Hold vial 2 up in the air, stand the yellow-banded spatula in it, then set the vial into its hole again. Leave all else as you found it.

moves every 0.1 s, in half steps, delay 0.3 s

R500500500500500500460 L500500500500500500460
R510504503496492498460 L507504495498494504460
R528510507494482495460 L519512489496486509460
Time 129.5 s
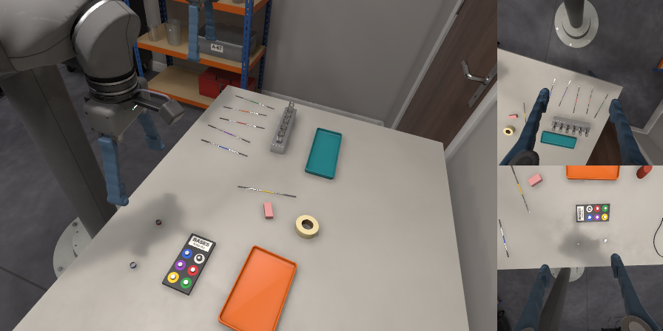C545 R456599342500600500477500403124e381533306 L474586444500600500523500597124e471537527

R554520514488466487500 L533522479490476515460
R577528521482452482460 L549532469486466524460
R597536526478438478460 L561538459483454529460
R612540532473430473460 L574546450480446535460
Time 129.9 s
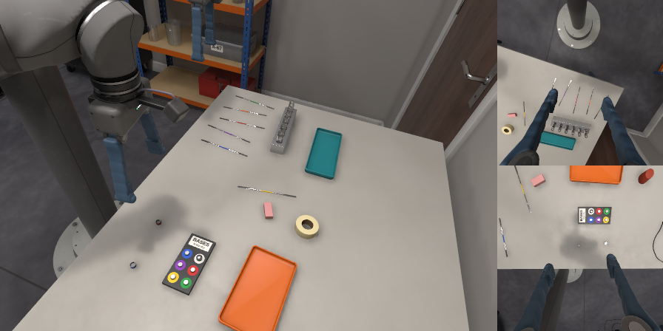C545 R460600342503600497485498401084e383535307 L476588443496600498517503599084e471538526

R620542533471424472460 L582550445477440538500
R625544536471420470471 L587552443476438539500
R627544537471418470500 L589552444475436541500
R627544537469418469500 L590552442475436541500
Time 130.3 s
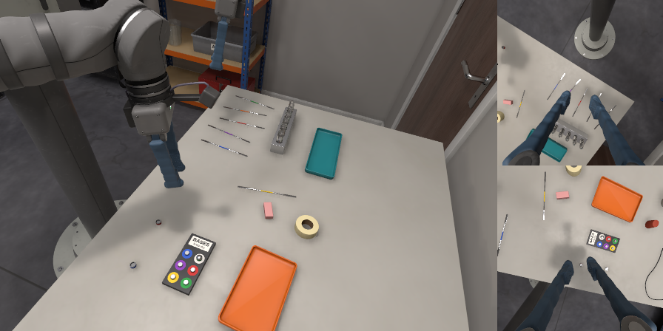C545 R476607347517598488520485403012e392543313 L486594436480597485488513598040e473547523

R627544537469418469500 L590552442474436538500
R626544539470418467500 L589552444474436538500
R626546539470418467500 L587550443475438537500
R626548539470418467500 L586548445477438538500
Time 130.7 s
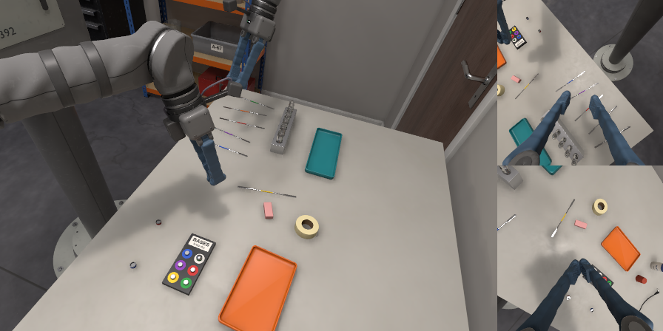C545 R496614352538591485555465424000e399554320 L500602427468587464452518586040e474557518

R626550539470418467500 L585546447477440538500
R625552540471418468500 L584546448478442536500
R617552539471422468500 L579544450478446534500
R605550535474430471500 L573540454480450530500
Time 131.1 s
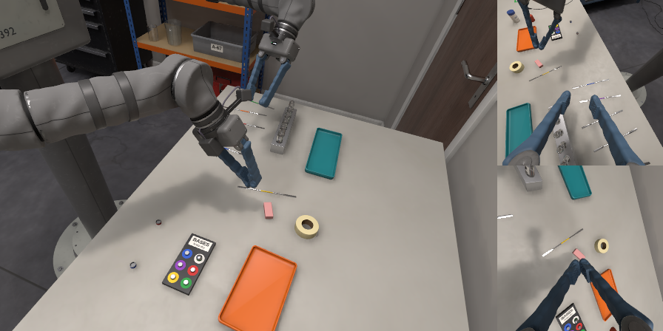C545 R516621359557582493574446461000e404565327 L514610418466574442424514563040e475567512

R587542528479444476500 L559532463483458525500
R563530521485458481500 L543522472488468519500
R543518513489472486500 L530514481492478512500
R526510506494484490500 L519510489
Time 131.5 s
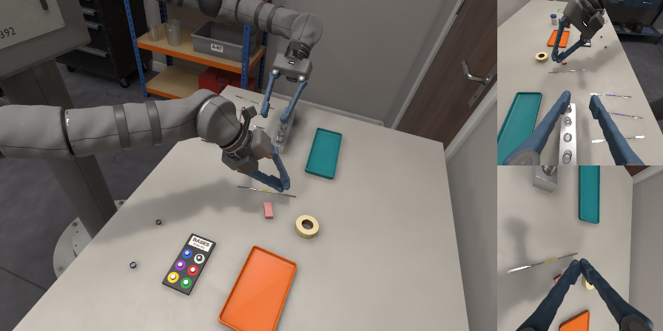C545 R533629365567574508574433500000e409572338 L526617411472562427408504539040e474575505

R514506503496492494500 L510504494496492503500
L506502496
hold
hold
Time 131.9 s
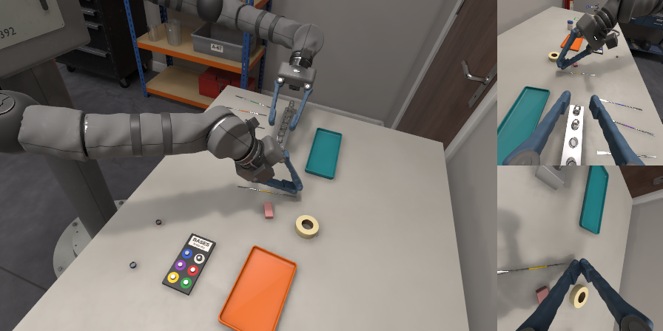C545 R538632367570570513569429512000e411575343 L529618408476558422405500530040e474577503

hold
R501506503500490496500
R501514507503482490500
R499524506504478488500
R500530504504480488500
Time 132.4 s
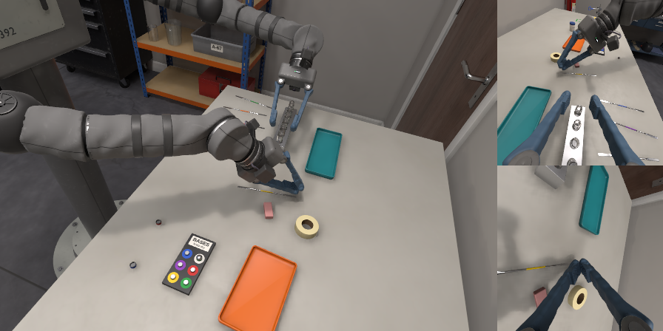C545 R539632367571570513568428513000e411575343 L530619408476557421404500529040e474577503

R501530503502486492500
R501526503
R499520502
R497516501
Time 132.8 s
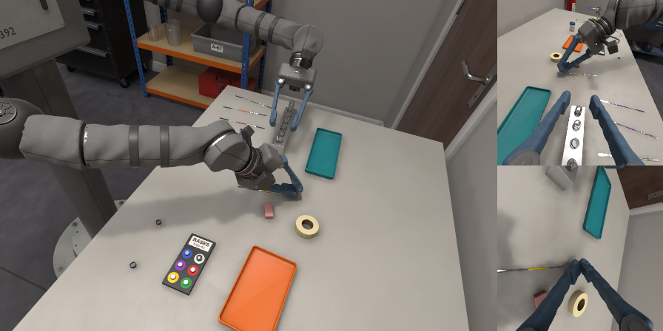C545 R539636367572565522563424519000e410580344 L530619408476557421404500529040e474577503

R481512502500502500500e486500475
R462508505500504500500
R435508510499506502500
R411510516500508500500
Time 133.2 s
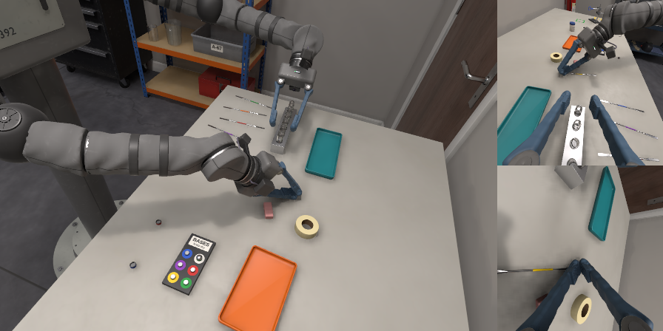C545 R539638368573564524561423520000e409581344 L530619408476557421404500529040e474577503

R395510521502508501500
R385510523501510503500
R382510526501510503500
R382508526501510503500
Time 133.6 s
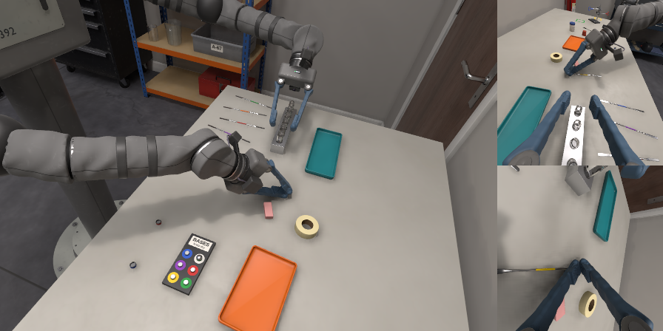C545 R529638369574564521561423518000e401582331 L530619408476557421404500529040e474577503

R381508527502510501500
R383508528502510501500
R385508529502512501500
R386508530500512500500
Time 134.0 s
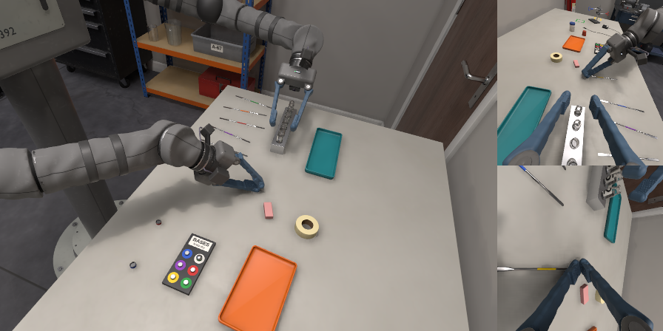C545 R511638373575564517562423514000e389587321 L530619408476557421404500529040e474577503

R394508528499510502500
R406508527499510502500
R427508521
R447508516502506501500
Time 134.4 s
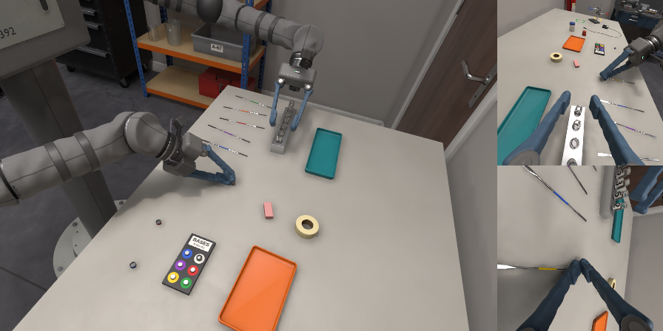C545 R494638378576564512563423511000e379593317 L530619408476557421404500529040e474577503

R466506510
R479508507
hold
hold
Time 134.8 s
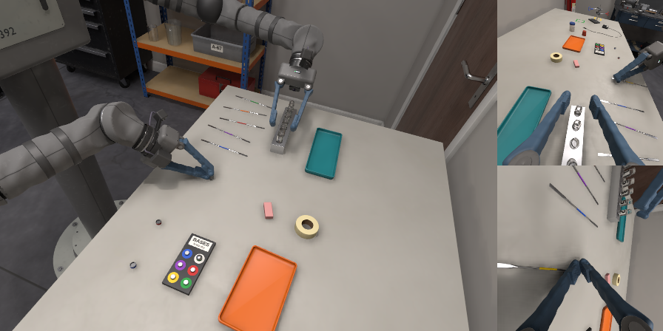C545 R483639381576564509563423508000e374597316 L530619408476557421404500529040e474577503

hold
hold
R480506508
R462506517
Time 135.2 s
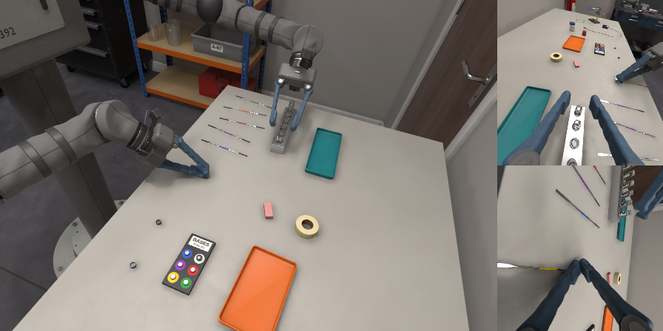C545 R481639381576564509563423508000e373597316 L530619408476557421404500529040e474577503

R445506524
R439506528
R444508528
R455506522
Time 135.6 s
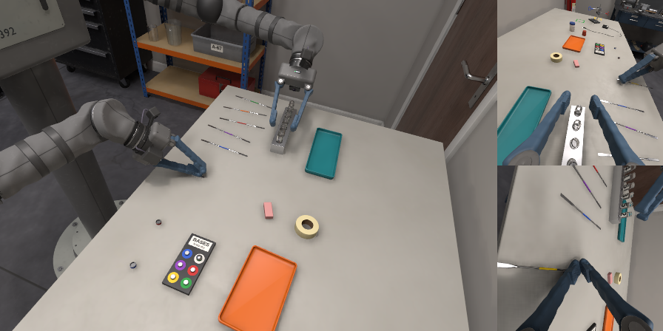C545 R477638383576564509563423508000e371598315 L530619408476557421404500529040e474577503

R470496516
R480486508498498504515
R483478507488494505500
R479476507474486507500
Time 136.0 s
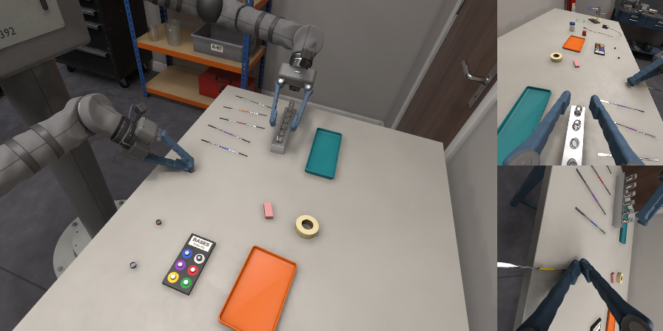C545 R470638387576564509564423508000e368601315 L530619408476557421404500529040e474577503

R467482512454476511500
R455492518438466516500
R447496520423458520500
R443500520416454520500
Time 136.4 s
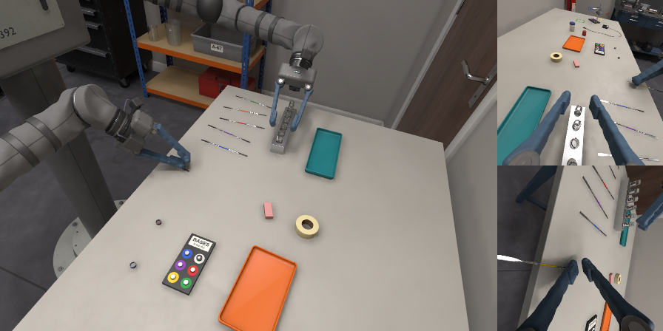C545 R466635388574567506565427520015e371598315 L530619408476557421404500529040e474577503

R440500521412452523500
R441498520412454523500e589468554
R445498520418458521500
R453496517428462518500
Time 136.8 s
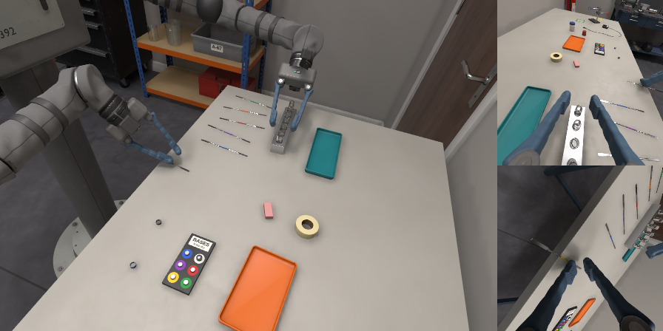C545 R457635391566574492561452562015e383593319 L530619408476557421404500529040e474577503

R464498513444470514500
R475498510459480511500
R484498505474488507500
hold
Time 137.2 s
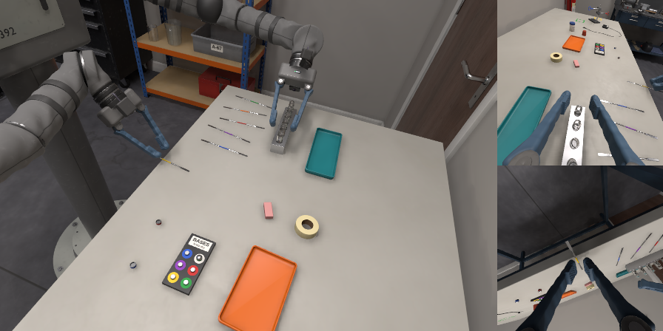C545 R449635394562574476548488587015e394589328 L530619408476557421404500529040e474577503

hold
R498500499497498501500
hold
hold
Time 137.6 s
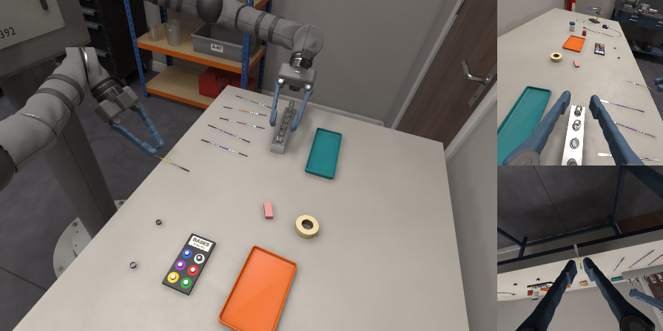C545 R447635395562573471543499590015e397589331 L530619408476557421404500529040e474577503

hold
R499512502500504500500 L497514501
R499522502500508500500 L496530503
R498530504 L496542503
R499528502 L498546504
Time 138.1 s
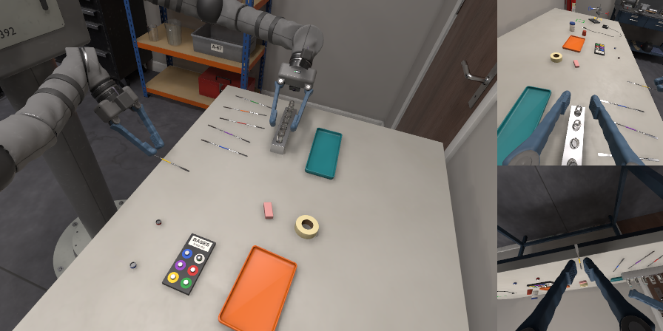C545 R447635395562573471543500590015e397589331 L530619408476557421404500529040e474578503

R500526500 L499542502
R500522500 L500538500
R500516500 L500526500
hold
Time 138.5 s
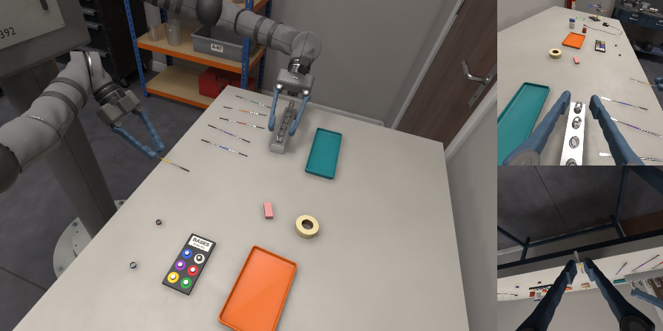C545 R447639395561573469546500589015e397591333 L529625408476557421404500529040e473580502

hold
R500500500500500500485 L500502500500500500460
hold
hold
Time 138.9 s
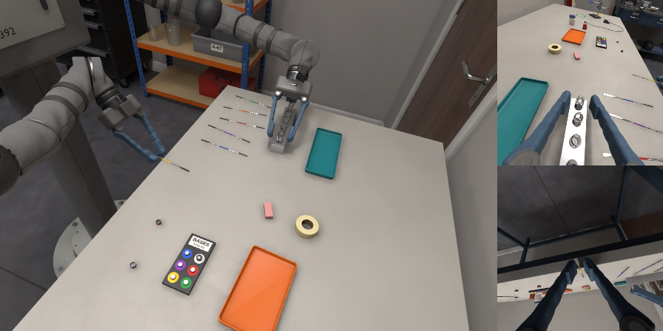C545 R447641395561573469546500589015e396592333 L529629409476557421404500529040e473582501

hold
hold
hold
hold
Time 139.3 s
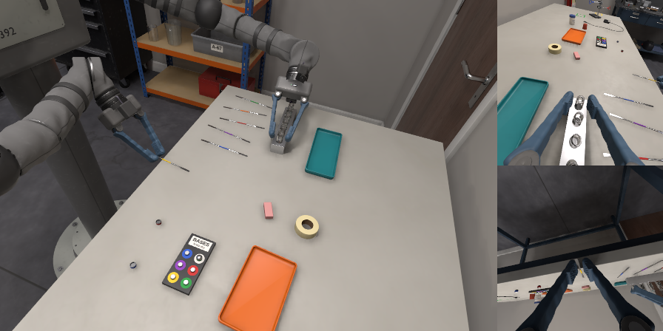C545 R447641395561573469546500589002e396592333 L529629409476557421404500529016e473582501

hold
R502482501 L500490500
R504460502504504500500 L500478500
R516434504517514502500 L500468500
R532414507532528503500 L500464500
R549398509546540503500 L500462500
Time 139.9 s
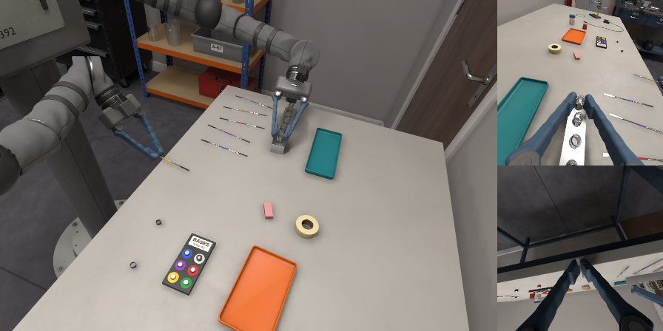C545 R447639395561573469546500589001e397591333 L529628408476557421404500529015e473581501

R559388512555548503500 L500458500
R565382513559552503500 L500446500
R569382514562554502500e526436497 L500432500
R572382516563552503500e522444500 L500422500
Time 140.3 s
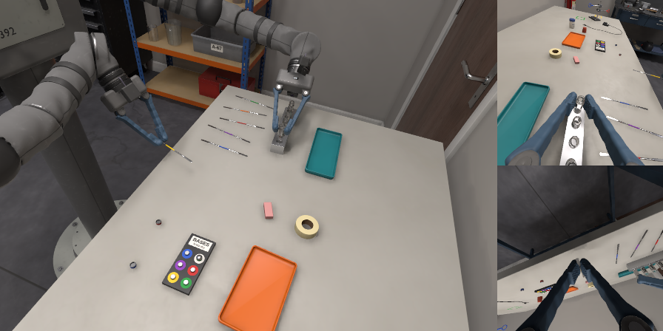C545 R454624396554580474562483577001e401583332 L529622409476557421404500529015e473579503

R577384516562552502500e521450506 L500420500
R583386517562552502500e521452511 L500432500
R585388518560550501500e523456516 L500448500
R589392518560550501500e525462522 L500466500
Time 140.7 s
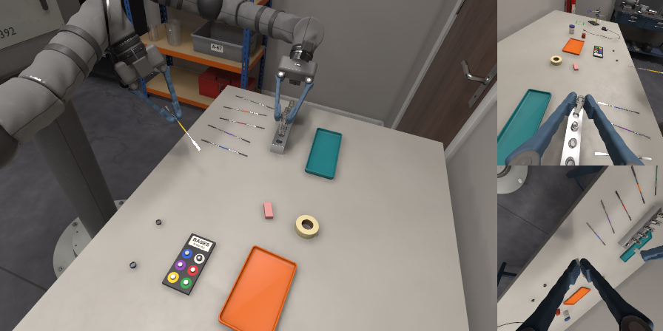C545 R465606399547588488581463546001e405573332 L529610409477557421404500529015e474574505

R594394518560550501500e526466529 L500480500
R600400519560552501500e528472534
R605406519562552502500e529476541
R611414520563554500500e528482547
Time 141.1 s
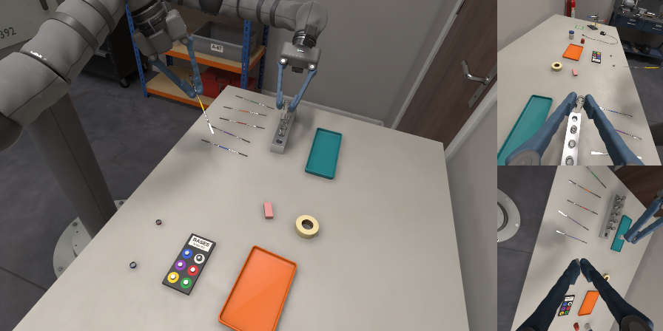C545 R479589402544590504589456508001e409566335 L529604408476557421404500529015e475571506

R617422521563556500500e528486552
R621434523563556500500
R621446523563554500500
R618458519558552500500
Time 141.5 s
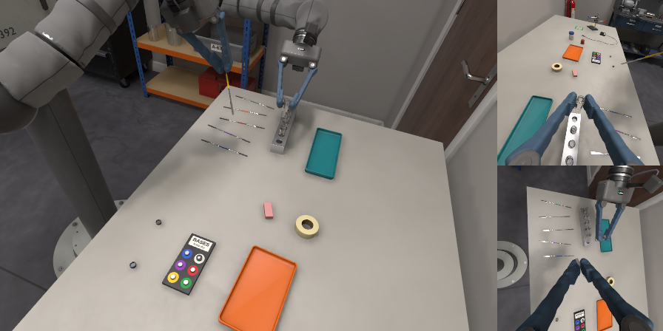C545 R496574405546586521587462467001e414561343 L529603408476557421404500529015e475571506

R614472519555550498500
R606488517550546498500
R596504515546542498500
R580510511537534498500
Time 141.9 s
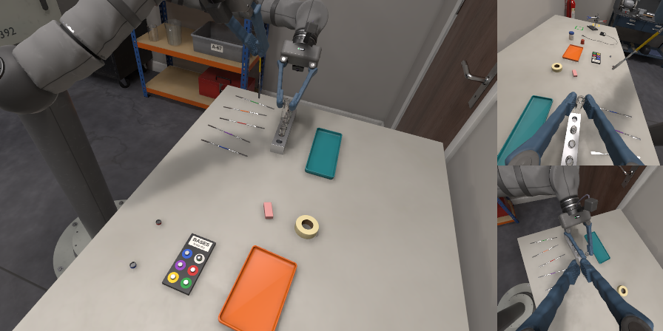C545 R515566408552578535573481434001e418559352 L529603408476557421404500529015e475571506

R561510508528526498500
R538510505
R520510501507508499500
hold
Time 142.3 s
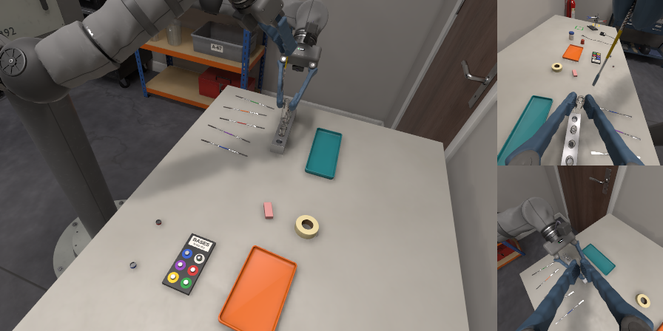C545 R528567411559570540558498419001e420560359 L529603408476557421404500529015e475571506

hold
hold
R500502500
hold
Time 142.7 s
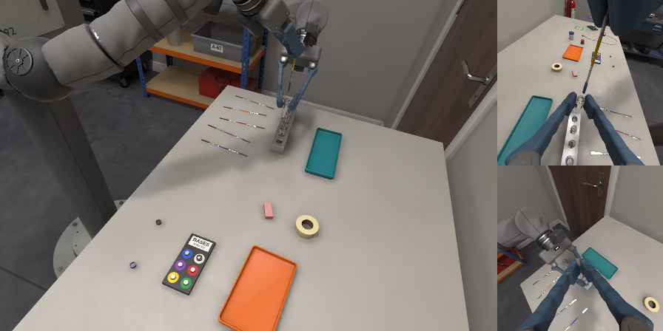C545 R531568411561568540555500417001e421561360 L529603408476557421404500529015e475571506

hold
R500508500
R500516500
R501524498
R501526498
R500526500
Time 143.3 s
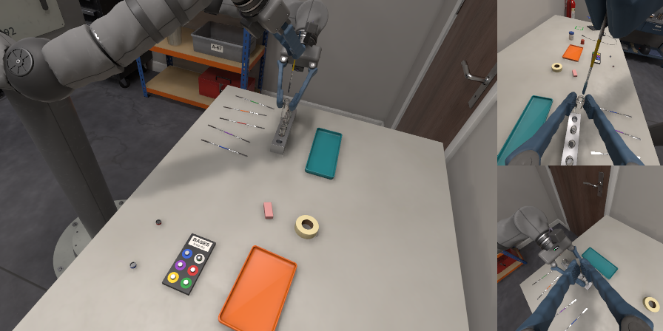C545 R531569411561568540555500417001e420561360 L529603409476557421404500529015e475571506

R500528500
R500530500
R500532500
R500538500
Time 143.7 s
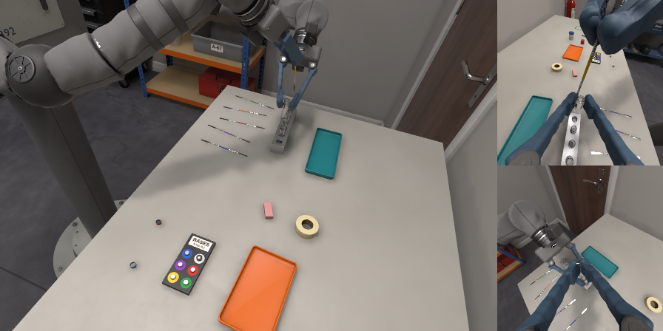C545 R531573411561568540555500417001e420564360 L529603409476557421404500529015e475571506

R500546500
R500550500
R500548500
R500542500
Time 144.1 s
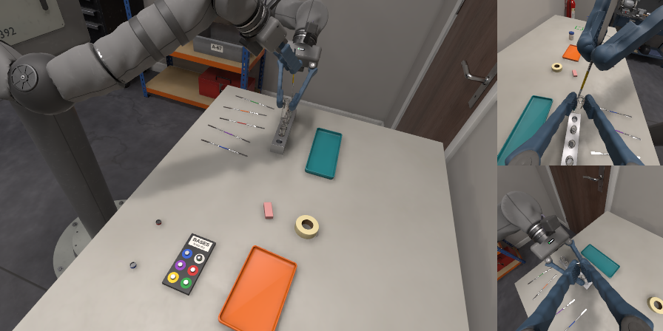C545 R531579411561569540555500417001e419568359 L529603409476557421404500529015e475571506

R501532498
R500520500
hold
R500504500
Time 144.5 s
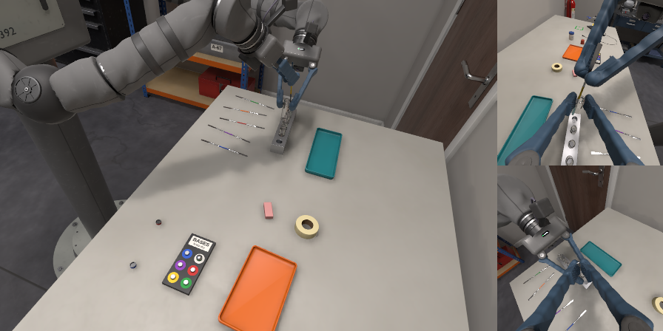C545 R531586411561568540555500417001e418572359 L529603408476557421404500529015e475571506

hold
hold
R496482498
R496462496
R492440494
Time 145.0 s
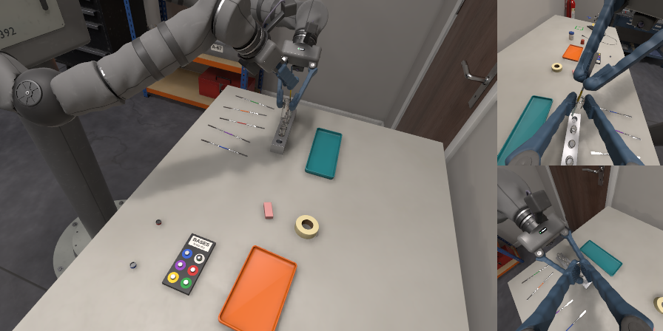C545 R531587411561568540555500417001e418573359 L529603408476557421404500529015e475571506

R490432493
R492428494499500502500
R494430495496500504500
R499446502490500511500
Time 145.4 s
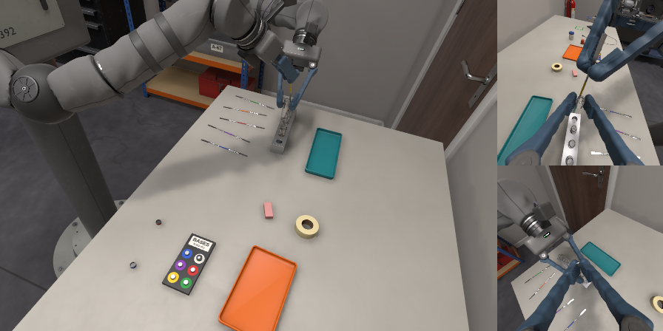C545 R530580410561568540555500417001e418569358 L529603409476557421404500529015e475571506

R504464506485500517500
R507480508485500517500
R505488507486500515500
R504494506490502511500
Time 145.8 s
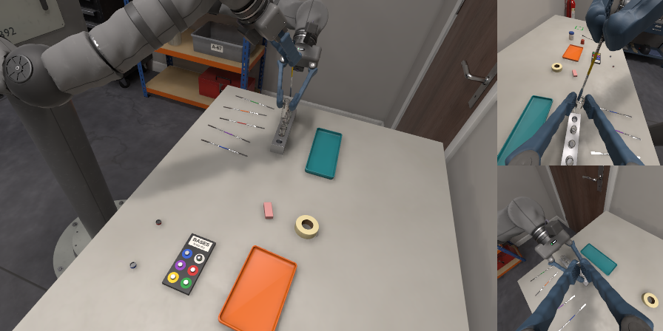C545 R530570409558573538555499417001e421559361 L529603408476557421404500529015e475571506

hold
R501498503
R500498500497500501500
R500498500
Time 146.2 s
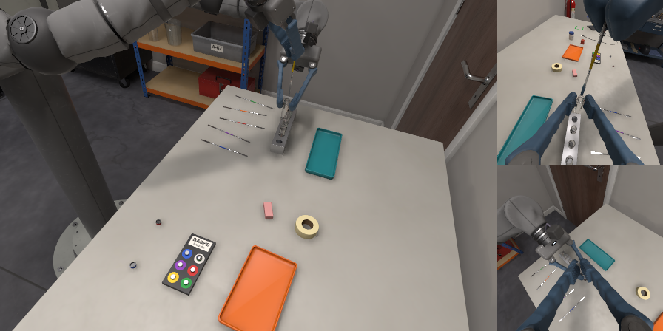C545 R530569411552579533555498417001e423551367 L529603409476557421404500529015e475571506

hold
hold
R498508499
R498518499
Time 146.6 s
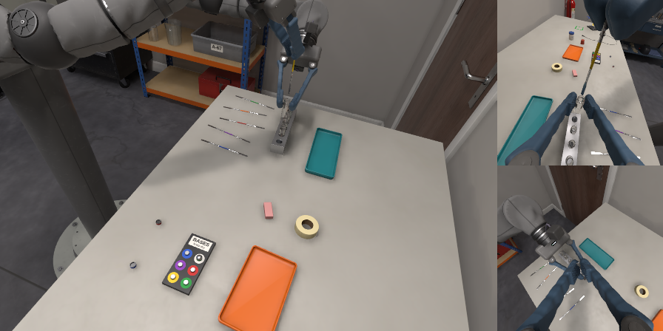C545 R530569411552579532555497417001e423550368 L529603408476557421404500529015e475571506

R499526497
R498528499502500501500
R498530499
R500532500
R500538500
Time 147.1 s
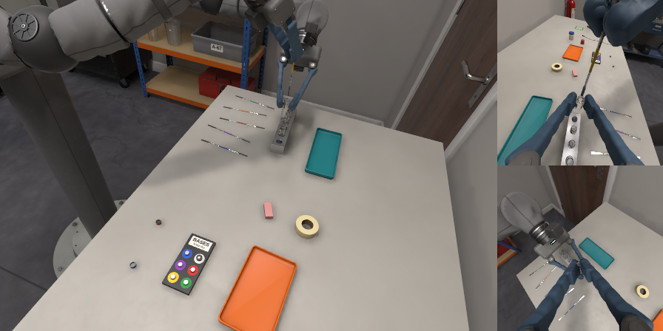C545 R530571411552579532555497417001e423553367 L529603408476557421404500529015e475571506

R500548500
R501554498
R501554498
R500546500
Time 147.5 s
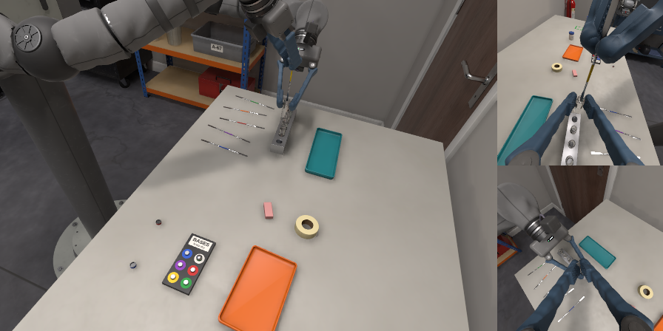C545 R530577411552579532555498417001e422557366 L529603409476557421404500529015e475571506

R499534502
R500522500
hold
R500504500
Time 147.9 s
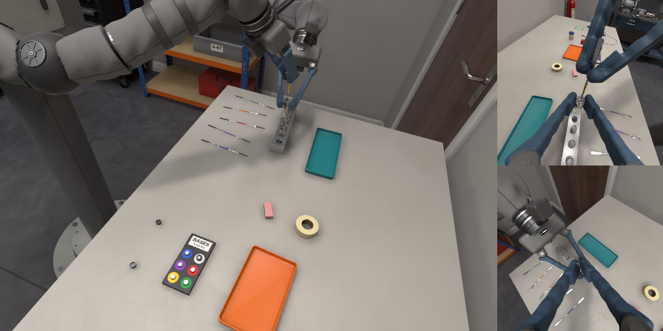C545 R530585410552579532555498417001e422562365 L529603408476557421404500529015e475571506

hold
hold
R500500500500500500526
hold
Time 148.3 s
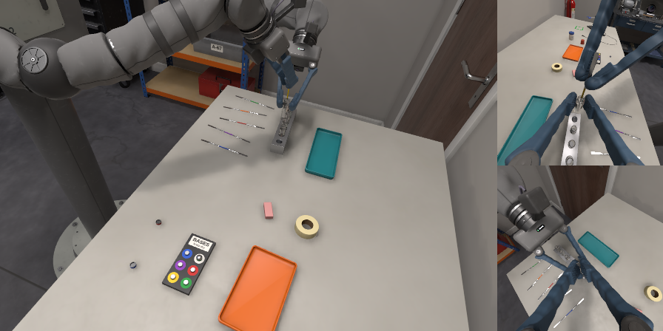C545 R530587410552579532555498417001e421563365 L529603408476557421404500529015e475571506

hold
hold
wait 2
R498500499
R485494490
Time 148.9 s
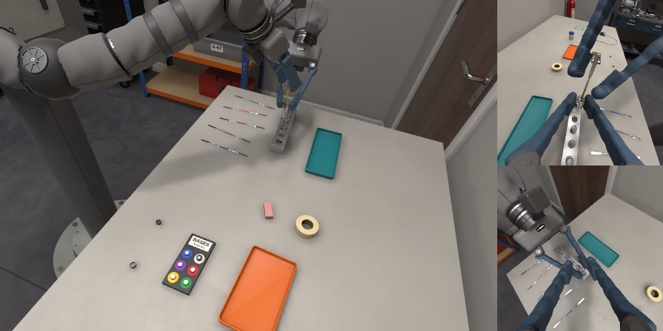C545 R530587410552579532555498417032e421563365 L529603408476557421404500529015e475571506

R470488480 L500502500
R450478466 L500516500
R434472458 L500534500
R421470447 L500552500
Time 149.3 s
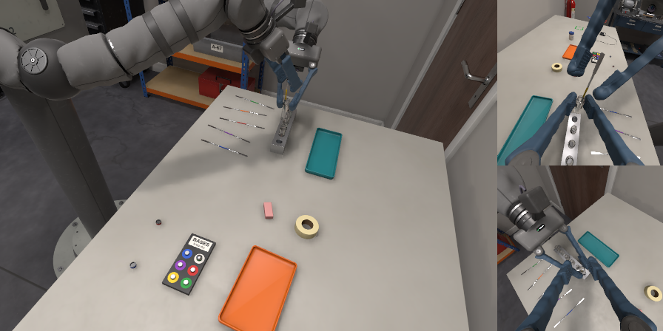C545 R529586410552579532555498416032e421564363 L529603409476557421404500529015e475571506

R414470443 L498562499
R414470443 L498568499
R420472449 L500568500
R434478458 L500556500
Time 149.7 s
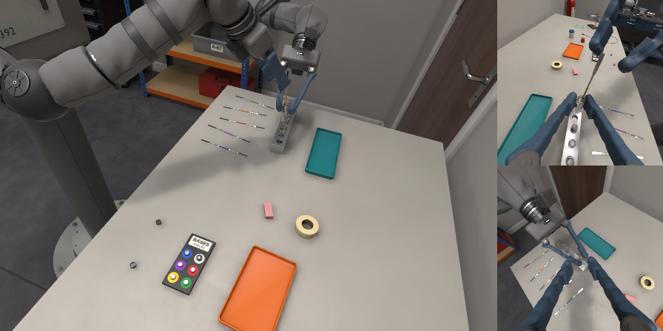C545 R519582403553579532555498416032e416569350 L529608409476557421404500529015e475574505

R449482468 L500542500
R470490480 L500526500
L500518500
hold
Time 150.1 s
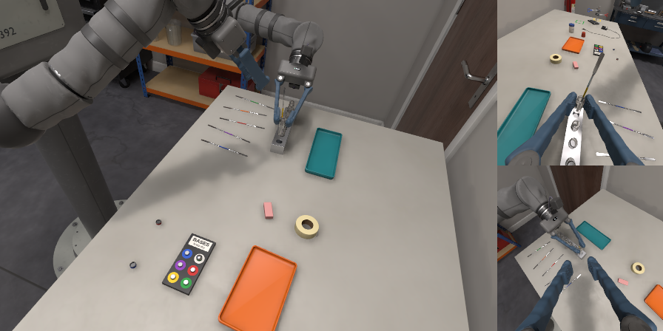C545 R507578395553579532555497416032e410572340 L529618408476557421404500529015e474578503

hold
hold
hold
L500502500
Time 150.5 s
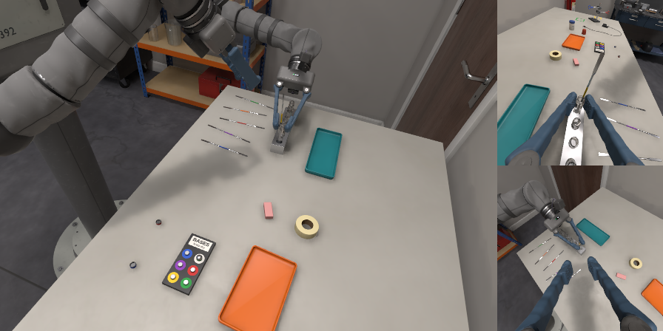C545 R504577393552579532555498417032e410571338 L529621408476557421404500529015e473579503

L499504502
L499508502
L500510500
L500510500
L500510500
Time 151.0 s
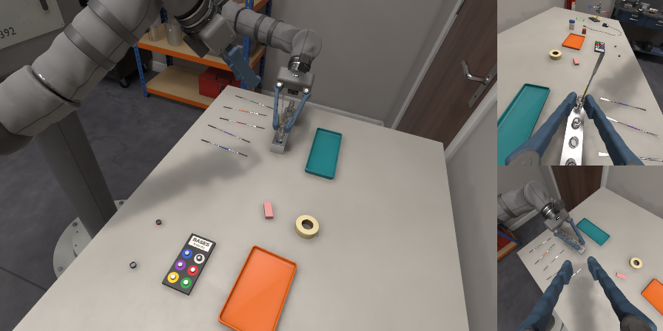C545 R504577393552579532555498417032e410571338 L529622409476557421404500529015e473579503

L500512500
L500512500
L500514500
L500516500
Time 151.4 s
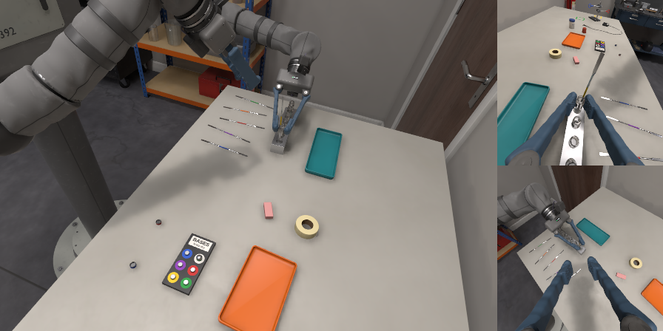C545 R504577393552579532555498417032e410571338 L529624409476557421404500529015e473579503

R498500499 L500516500
L500516500
L500516500
L500514500
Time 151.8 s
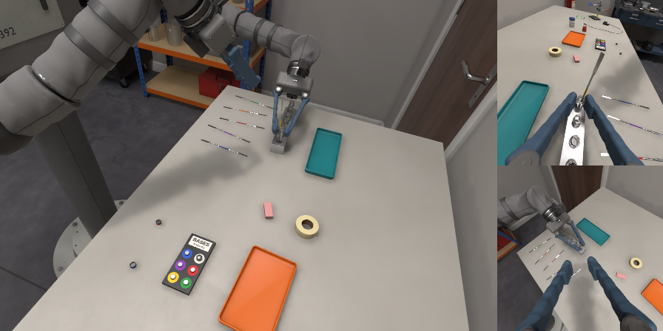C545 R504577393552579532555498417032e410571338 L529626408476557421404500529015e473580502

L500512500
hold
L500504500
L500502500
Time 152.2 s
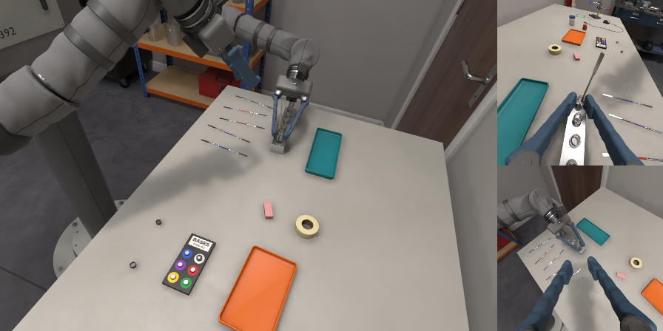C545 R504577393552579532555498417032e409571338 L529628409476557421404500529015e473581501

hold
hold
hold
L500500500500500500529
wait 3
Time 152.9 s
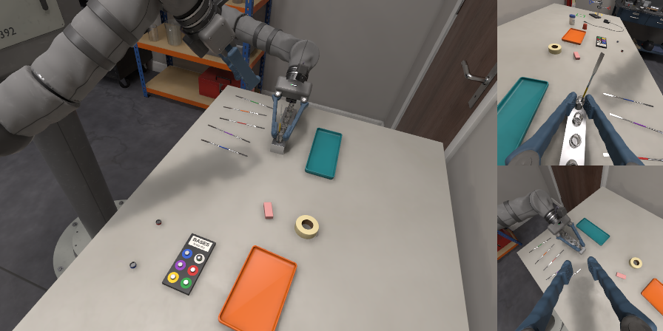C545 R504577393552579532555498417032e409571338 L529629409476557421404500529015e473581501

hold
hold
L502490505
L504474513
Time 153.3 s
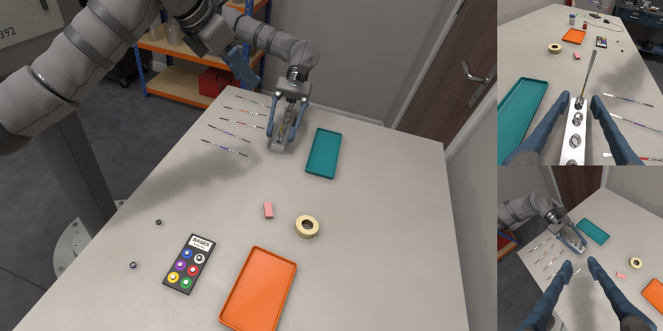C545 R504577393552579532555498417032e409571338 L529629409476557421404500529044e473581501

L508456524
L510442534
L514434547
L520426564
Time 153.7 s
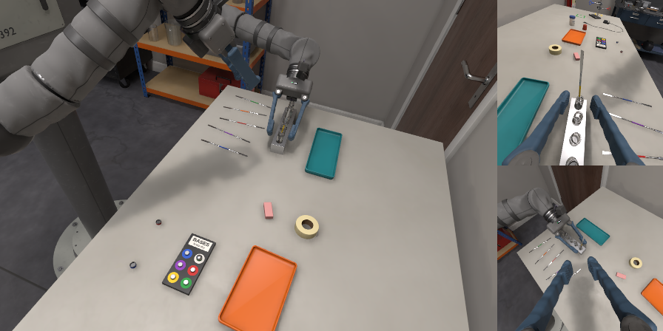C545 R504577393552579532555498417032e409571338 L530626410476557421404500529044e473580503

L524426577
L525430584
L521438578
L518450563
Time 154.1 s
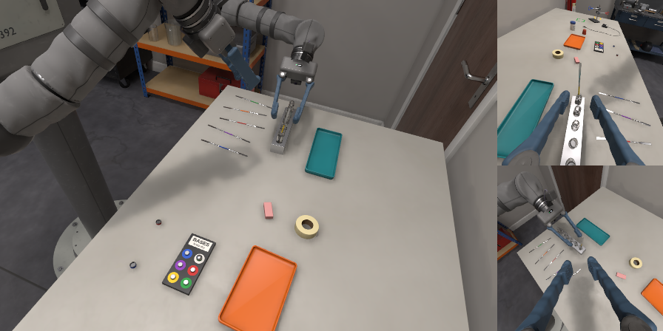C545 R504577393552579532555498417032e409571338 L533615419477557421404500529044e474574509

L512466544
hold
hold
hold
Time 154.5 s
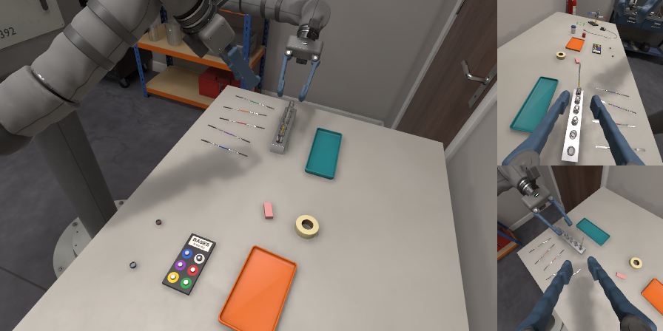C545 R504577393552579532555498417032e409571338 L536606430477557421404500529044e474569514

hold
hold
hold
hold
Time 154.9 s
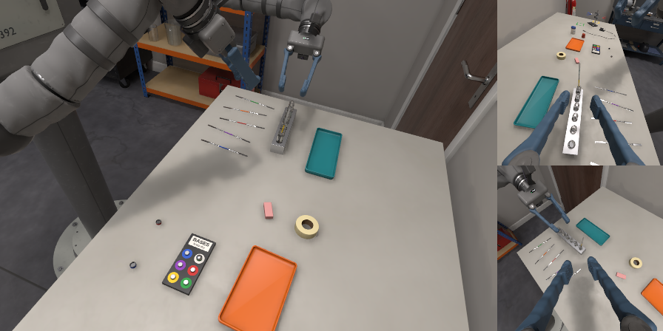C545 R504577393552579532555498417032e409571338 L536605431476557421404500529044e474568514

hold
hold
hold
hold
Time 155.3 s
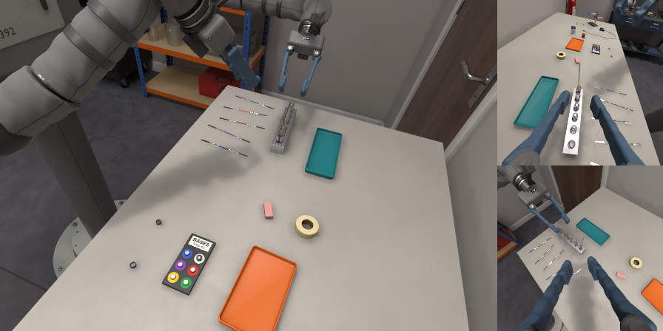C545 R504577393552579532555498417032e409571338 L536605431476557421404500529044e474568514

hold
hold
hold
hold
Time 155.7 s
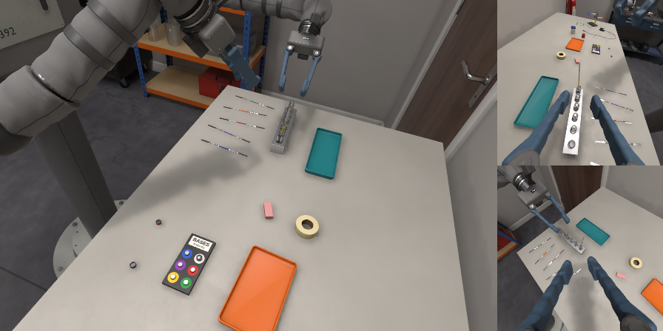C545 R504577393552579532555498417032e409571338 L536605431476557421404500529044e474568514

done
